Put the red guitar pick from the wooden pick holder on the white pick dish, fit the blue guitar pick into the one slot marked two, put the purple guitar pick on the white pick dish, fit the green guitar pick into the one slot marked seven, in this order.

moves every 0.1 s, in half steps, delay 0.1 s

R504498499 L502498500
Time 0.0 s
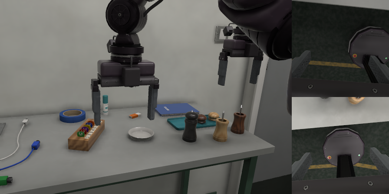C516 R573537426500600500594500535110e640426408 L492549370500600500594500535110e492459299

hold
L500498508504502501500
R502500498 L494498524509504504500
L488494541514504508500e483522509
L482492556518506509500e478530512
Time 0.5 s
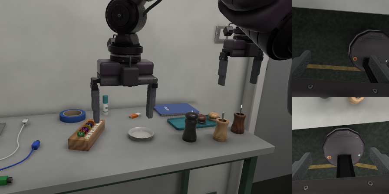C516 R573537426500600500594500535110e640426408 L491548374498600504594500533110e492460299

L478488574524508510500e476536513
L474482589529508513500e473542518
L470474599534508516500e471550520
R504498499 L468466610538506517500e470556524
L464454617542502516500e471564528
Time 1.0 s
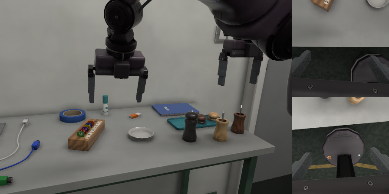C516 R573537426500600500594500535110e640426408 L483544398488595530596503527110e485470303

L460444620544498518500
L456434621546494517500
L453428613546490517500
L447424604546484516500
L442422591545478514500
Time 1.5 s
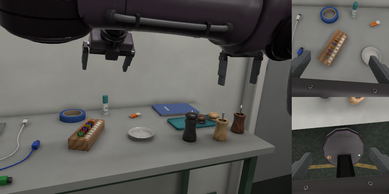C516 R573537426500600500594500535110e640426407 L470528430472572564594506534110e477490313

L435426576543472510500e498578553
L432436558538466505500e504584560
L428452540531462500500e510584563
L430468526526460497500e519578564
L434490515519458492500e525578564
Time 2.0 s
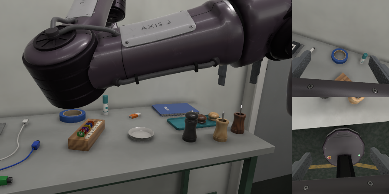C516 R573537426500600500594500535110e640426407 L450511447448546572579495561110e477512329

L440510504512458489500e531570563
L450528495507460484500e534564559
L461544489500462482500e537556556
L473554487496466480500e539550554
L487560486492470479500e538542550
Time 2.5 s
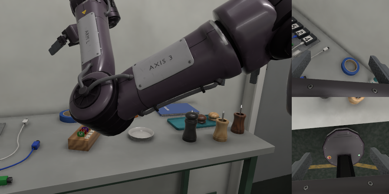C516 R573537426500600500594500535110e640426407 L435519447431551552550481584110e486531345

L499564486490474478500e537534546
L508562486488478480500e534526538
L514558487488482482500e532522530
L516552489488484482500
L518542490489488486500
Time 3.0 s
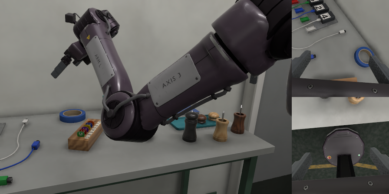C516 R573537426500600500594500535110e640426407 L436537444434569532527482595110e496541357

L517530493492492489500
L513520495495496493500
L507508497497498496500
hold
hold
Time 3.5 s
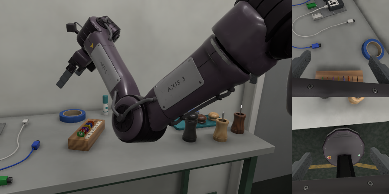C516 R573537426500600500594500535110e640426407 L438543443439575524521486597110e501543361

hold
hold
L504496497
L506494497
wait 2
L506498497500500500460
L509504496498500498460
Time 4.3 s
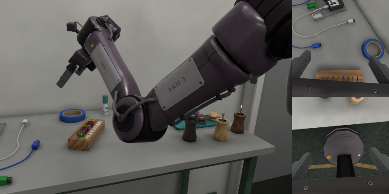C516 R573537426500600500594500535110e640426407 L439543443439575524521486597110e501543362

L514512497497500494460
L524526495494498489500
L533538492491496485460
L540552488490496480460
L546564487487496474460
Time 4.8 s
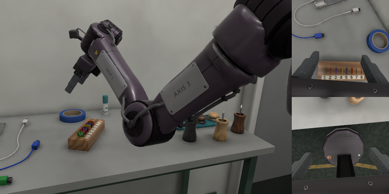C516 R573537426500600500594500535110e640426407 L444550442446582519518489598072e506546364

L544570487485496474460
L541570490485496474460
L533562490488496478500
L523550491490496482500
L515534493493496487500
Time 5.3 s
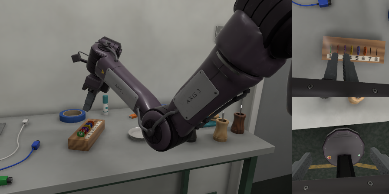C516 R573537426500600500594500535110e640426407 L454569439466594506513498599010e516550369

L512518498497498493500
L508506498
hold
hold
L496504499
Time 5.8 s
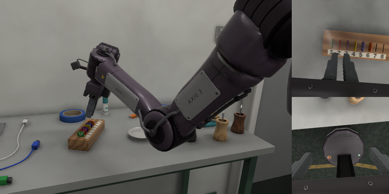C516 R573537426500600500594500535110e640426407 L456573439471596503511500599010e517550370

L490512500
L482524500
L475534499500502502500
L479540498
L489538498
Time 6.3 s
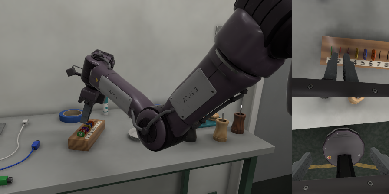C516 R573537426500600500594500535110e640426407 L451580439470595503512500599010e513549368

L498530498
L502522500
L504516499
L504512497
L502506498
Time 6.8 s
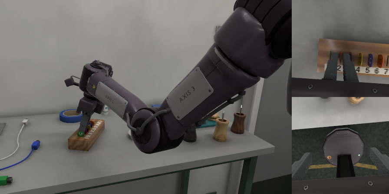C516 R573537426500600500594500535110e640426407 L450588439470595503512500599010e510549364

hold
hold
L504498499500500500490
hold
hold
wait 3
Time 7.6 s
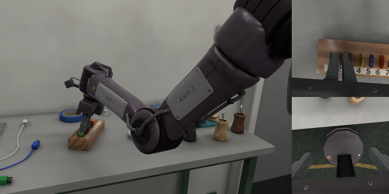C516 R573537426500600500594500535110e640426407 L449589439470595503512500599001e510550364

hold
hold
L502488498
L502480498
L502472500
L504468499
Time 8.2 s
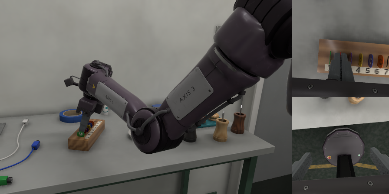C516 R573537426500600500594500535110e640426407 L449587439470595503512500599000e511549364

L517460503502502500500
L535460512508506498500e523502524
L566474524513512495500e544516518
L594490531519516494500e565528508
L609498536523520493500
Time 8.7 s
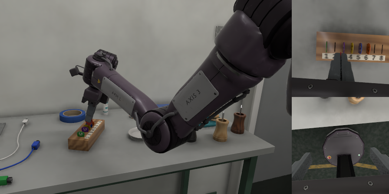C516 R573537426500600500594500535110e640426407 L457578442472596511517494598000e517551369

L611500537525520493500
L611500537523520491500
L609500538523520491500
L609502536525520491500
L602508533523518493500
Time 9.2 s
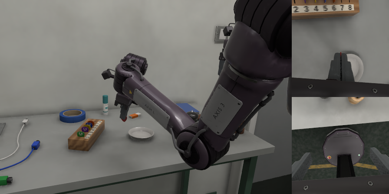C516 R573537426500600500594500535110e640426407 L487578453483592536533471590000e537559367

L574528524515512495500
L543548514509508496500e467512454
L519546504
L504532499
L500516498
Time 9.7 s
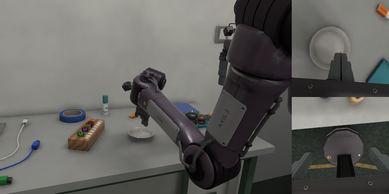C516 R573537426500600500594500535110e640426407 L504587459491587549541458581000e538563356

hold
hold
hold
L504504497
L506512497
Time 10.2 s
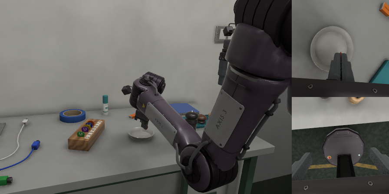C516 R573537426500600500594500535110e640426407 L503589459491587549541458581000e536563354

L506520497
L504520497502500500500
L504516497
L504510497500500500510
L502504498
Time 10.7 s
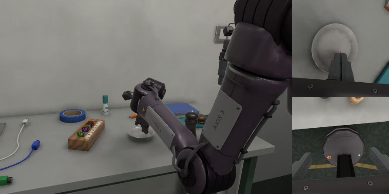C516 R573537426500600500594500535110e640426407 L504594458492586550541457581000e534564351

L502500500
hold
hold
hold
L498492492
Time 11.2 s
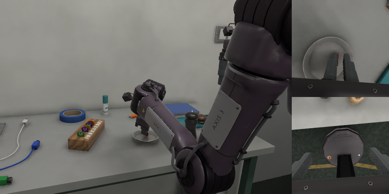C516 R573537426500600500594500535110e640426407 L504595458492587549541458581010e533564350

L495486485
L495468483
L491450487
L474440493494496503500
L452442495489490504500
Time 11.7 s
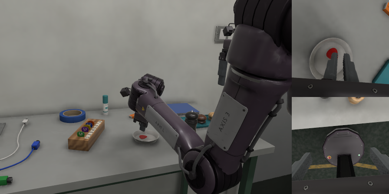C516 R573537426500600500594500535110e640426407 L502588455492586550541458581010e539564353

L424462496481486506500
L404484496477482507500
L391494497475478507500
L391494497473478509500
L395494496473480509500
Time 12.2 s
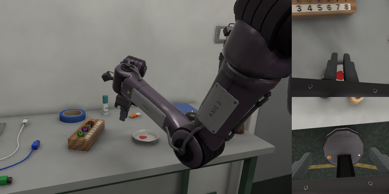C516 R573537426500600500594500535110e640426407 L480580455482593531530475592010e531557368

L399494495475480509500e406436529
L410494497479482508500
L424496496483484507500
L456506496491490504500
L485512497496496503500
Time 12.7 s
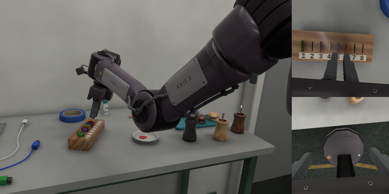C516 R573537426500600500594500535110e640426407 L454580454472596506514498599010e509541375

L500510498
hold
hold
hold
hold
L504504497
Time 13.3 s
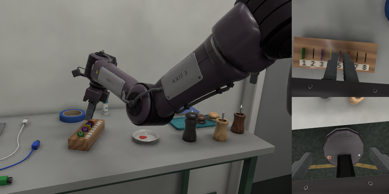C516 R573537426500600500594500535110e640426407 L451582454471596504512500599010e507540375

L504512497
L504518497
L504518499
L504516497
L504512497
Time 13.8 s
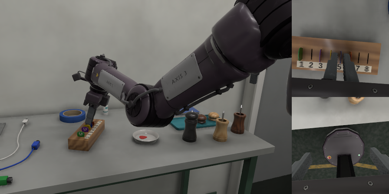C516 R573537426500600500594500535110e640426407 L451586454471596504512500599010e506540374

L502506498
hold
hold
L504496499500500500490
hold
hold
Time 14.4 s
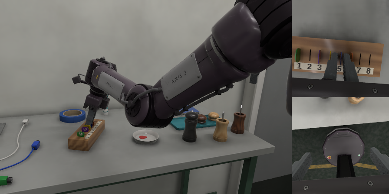C516 R573537426500600500594500535110e640426407 L451588454471596504512500599010e506540373

hold
hold
hold
hold
hold
L504490497
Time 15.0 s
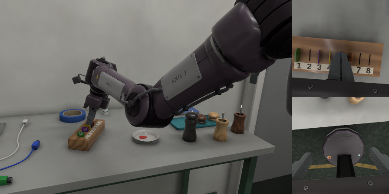C516 R573537426500600500594500535110e640426407 L451588454471596504512500599000e506540373

L504484497
L504480497
L504476497
L502466498
L503460493
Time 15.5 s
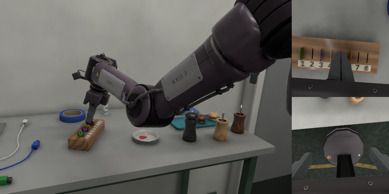C516 R573537426500600500594500535110e640426407 L451584453471596504512500599000e507540374

L501466471
L498478447
L493492434
L494504436
L498518460
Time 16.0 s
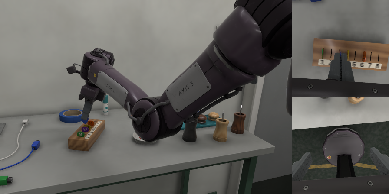C516 R573537426500600500594500535110e640426407 L450578442471596504512500599000e510546371

L501526484
L501524496
L502518498
L504508497
hold
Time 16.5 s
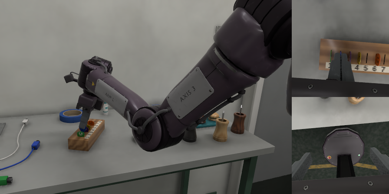C516 R573537426500600500594500535110e640426407 L450584439471596503512500599000e511549366

hold
hold
L502500502
L502502502
L502502500
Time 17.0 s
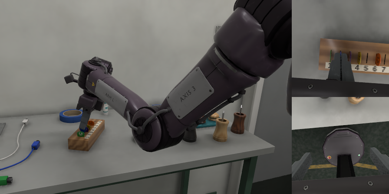C516 R573537426500600500594500535110e640426407 L450585439471596504512500599000e511549366

L504502497
L504504497
hold
L502500498
hold
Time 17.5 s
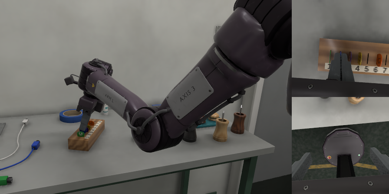C516 R573537426500600500594500535110e640426407 L450586439471596504512500599000e511549365

hold
hold
L504502499
L504506499
L502508500
L502508500500500500510
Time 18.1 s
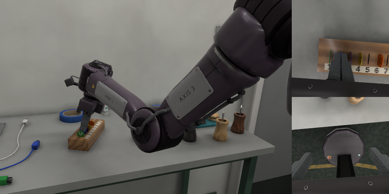C516 R573537426500600500594500535110e640426407 L450587439471596503512500599000e510549365

hold
hold
hold
hold
hold
L504488497
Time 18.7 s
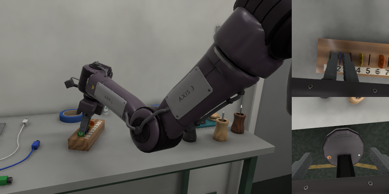C516 R573537426500600500594500535110e640426407 L450589439471596503512500599010e510549364

L504480497
L502470500
L502466502e496486519
L505468515
L506476529
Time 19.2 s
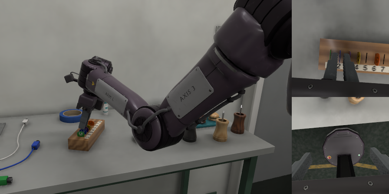C516 R573537426500600500594500535110e640426407 L450583439471596504512500599010e511548367

L507492523
L504508509
hold
hold
L504498497
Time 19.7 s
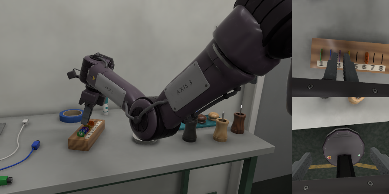C516 R573537426500600500594500535110e640426407 L450582444471596503512500599010e509545370

hold
hold
hold
L502504498
L502512498
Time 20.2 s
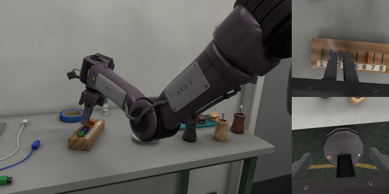C516 R573537426500600500594500535110e640426407 L450582444471596503512500599010e509545369

L504518497
L504520497
L502516500
L502512500
hold
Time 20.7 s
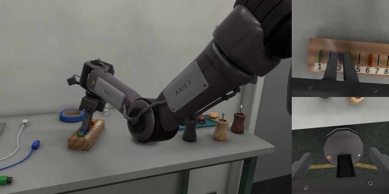C516 R573537426500600500594500535110e640426407 L450588444471596503512500599010e508546368

L504500497500500502500
L504496497500500502490
hold
hold
L502498500
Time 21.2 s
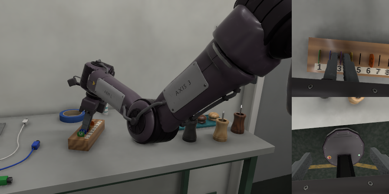C516 R573537426500600500594500535110e640426407 L450588444470595503512500599010e508546367

hold
hold
hold
hold
L504490497
L504482497
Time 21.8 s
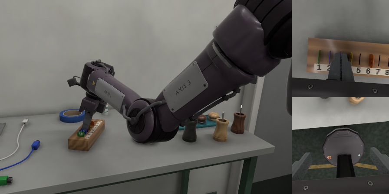C516 R573537426500600500594500535110e640426407 L450588444470595503512500599000e508546367

L502476500
L502470500
L511462502502502500500
L522458506506504499500
L550470517514510497500
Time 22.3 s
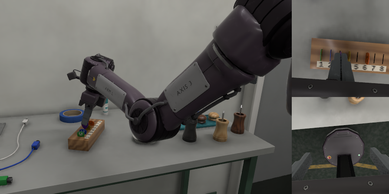C516 R573537426500600500594500535110e640426407 L451582444471595504513500599000e510546369

L581488527519516494500
L598496534523520493500
L605498537525522493500
L605500537525522491500e561524498
L603500537525520491500e554520496
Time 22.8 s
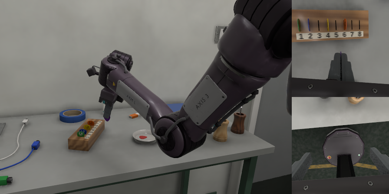C516 R573537426500600500594500535110e640426407 L472578452477594526527480594000e525554369

L601504535525520491500e544520483
L594512531523520491500e527520472
L565530522517514495500e499518462
L535546512509508496500e475514456
L513544502
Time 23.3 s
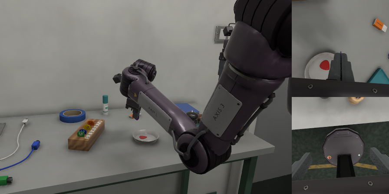C516 R573537426500600500594500535110e640426407 L496582461490587548540459582000e535560363

L504530497
L502514498
hold
hold
hold
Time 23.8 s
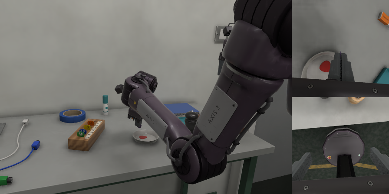C516 R573537426500600500594500535110e640426407 L498589462492587549541458581000e532561358

L509496492
L517496484
L532496475
L542496465
L546502463
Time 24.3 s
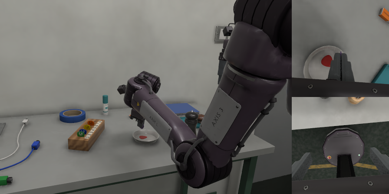C516 R573537426500600500594500535110e640426407 L501589459492586550541458581000e535563355

L541510468
L523518481
L507524493
L502522498
L502514500500500500510
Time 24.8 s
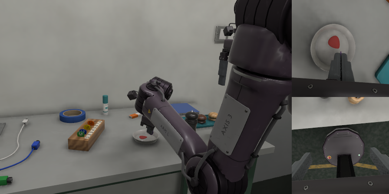C516 R573537426500600500594500535110e640426407 L509592452492587549541458581000e537565346

L502506500
hold
hold
hold
hold
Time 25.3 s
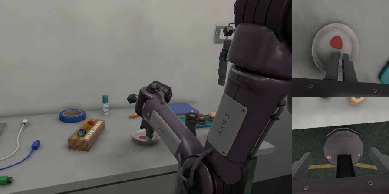C516 R573537426500600500594500535110e640426407 L509595452492587549541458581011e536565345

hold
hold
hold
L498494492
L495486487
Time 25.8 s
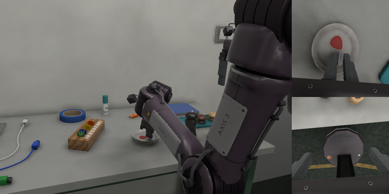C516 R573537426500600500594500535110e640426407 L509595452492587549541458581011e536565345

L495470485
L493452485
L479440486496496503500
L460440485491492504500
L435460480485488505500
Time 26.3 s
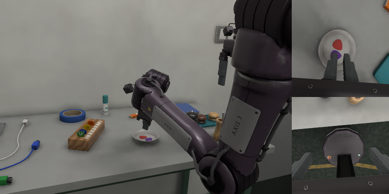C516 R573537426500600500594500535110e640426407 L504584448490587548540459582011e546565352

L412484476481484506500e474478556
L397494473479482506500
L395496472479482506500
L399496471479482506500
L401494470479482508500
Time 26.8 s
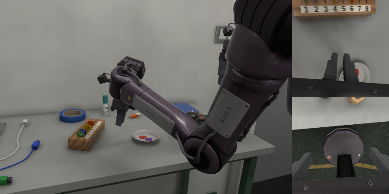C516 R573537426500600500594500535110e640426407 L479580442480594529528477593011e540560366

L401492472479484508500
L403494474479484508500
L416496476481484508500
L433500478485486505500
L461506487
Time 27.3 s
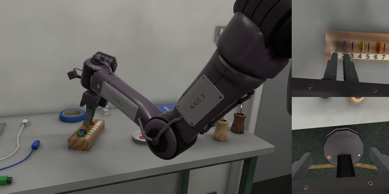C516 R573537426500600500594500535110e640426407 L453580435472596506514498599011e518553366

L489512494498498502500
L502508498
hold
hold
hold
L502506498
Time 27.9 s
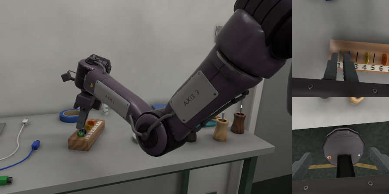C516 R573537426500600500594500535110e640426407 L449582434470595504512500599011e513551365

L504514497
L504518497e487494496
L504518499e485492497
L504516499e489496494
L502514500e493498493
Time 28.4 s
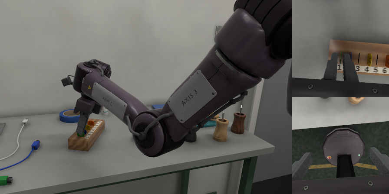C516 R573537426500600500594500535110e640426407 L449586434470595504512500599011e511550363

L502506500e493496495
hold
hold
L504498497500500500490
hold
hold
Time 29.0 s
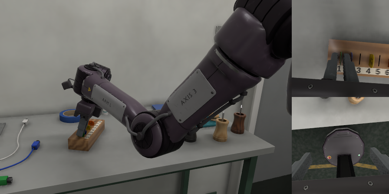C516 R573537426500600500594500535110e640426407 L449588434470595504512500599011e511550362

hold
hold
hold
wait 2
L502490500
L502482500
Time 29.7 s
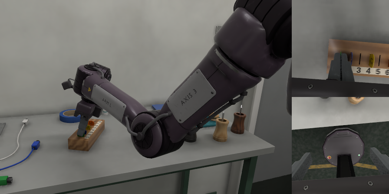C516 R573537426500600500594500535110e640426407 L449588434470595504512500599000e511550362

L504474497
L504470499
L503462506
L505458517
L508468543
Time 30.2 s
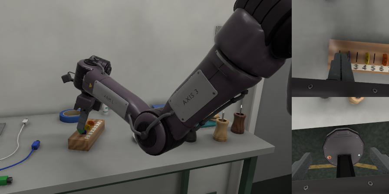C516 R573537426500600500594500535110e640426407 L449582434471595504512500599000e512550366

L511486569
L513494579
L513496579
L513498579
L512502571
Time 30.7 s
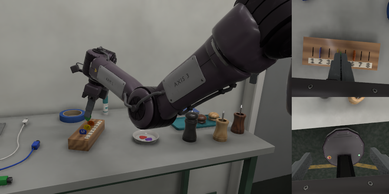C516 R573537426500600500594500535110e640426407 L451578453471596503512500599000e507539376

L509512545
L506524519
L503526506
L502518500
L504510497
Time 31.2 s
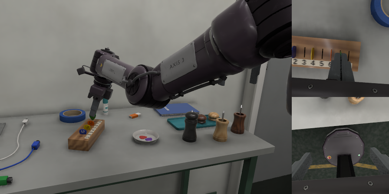C516 R573537426500600500594500535110e640426407 L452583464471596503511500599000e505531382

hold
hold
hold
L504498497500502500500
L504502499
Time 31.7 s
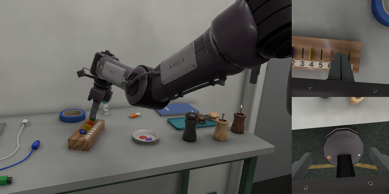C516 R573537426500600500594500535110e640426407 L453585464470595504512500599000e505532381

L504502499
L504502497
L504502497
L504502497
hold
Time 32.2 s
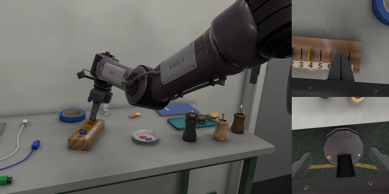C516 R573537426500600500594500535110e640426407 L453586464471596504512500599000e505532381

hold
L504498497
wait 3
L504502497
L504506497
L504508497
L504506497500500500510
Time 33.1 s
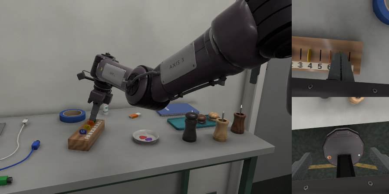C516 R573537426500600500594500535110e640426407 L453587464471596504512500599000e505532381

L504504497
hold
hold
hold
hold
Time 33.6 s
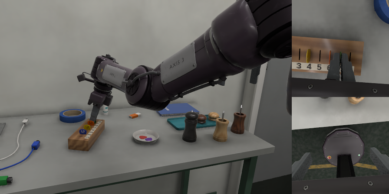C516 R573537426500600500594500535110e640426407 L453589464471596504513500599010e505532381

hold
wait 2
L504486497
L504474497
L504464497
L504456497
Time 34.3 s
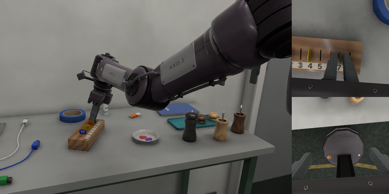C516 R573537426500600500594500535110e640426407 L452586464471596504512500599011e505532381

L504448499e496482513
L504442499500500500540e497480515
L502438498500500500540e499482515
L504442497500500500540e501482514
L504452497500500500540
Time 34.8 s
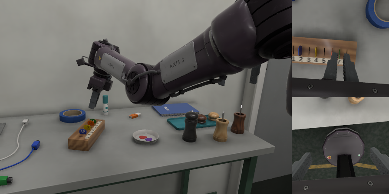C516 R573537426500600500594500535110e640426407 L453573464471596504513500599011e505530383

L504468497500500500540
L504484497500500500540
L504492497500500500540
L504496497500500500540
L504496499500500502540
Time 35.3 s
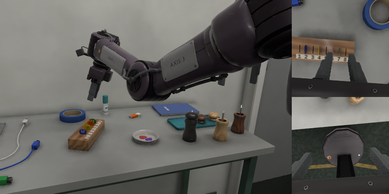C516 R573537426500600500594500535110e640426407 L452565464471596504512500599036e506528385

L504498499500500502540
L504498497500500500540
L504498497500500500531
hold
hold
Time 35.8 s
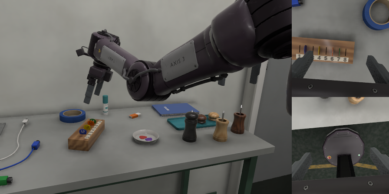C516 R573537426500600500594500535110e640426407 L453565464470595504512500599108e506528385

hold
hold
hold
hold
hold
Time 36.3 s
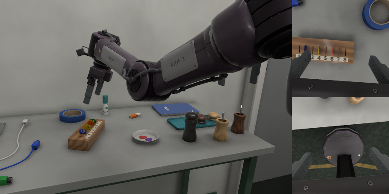C516 R573537426500600500594500535110e640426407 L453565464470595504512500599110e506528385

hold
hold
hold
hold
hold
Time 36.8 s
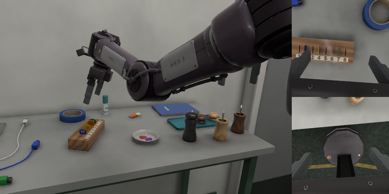C516 R573537426500600500594500535110e640426407 L453565464470595504512500599110e506528385

done
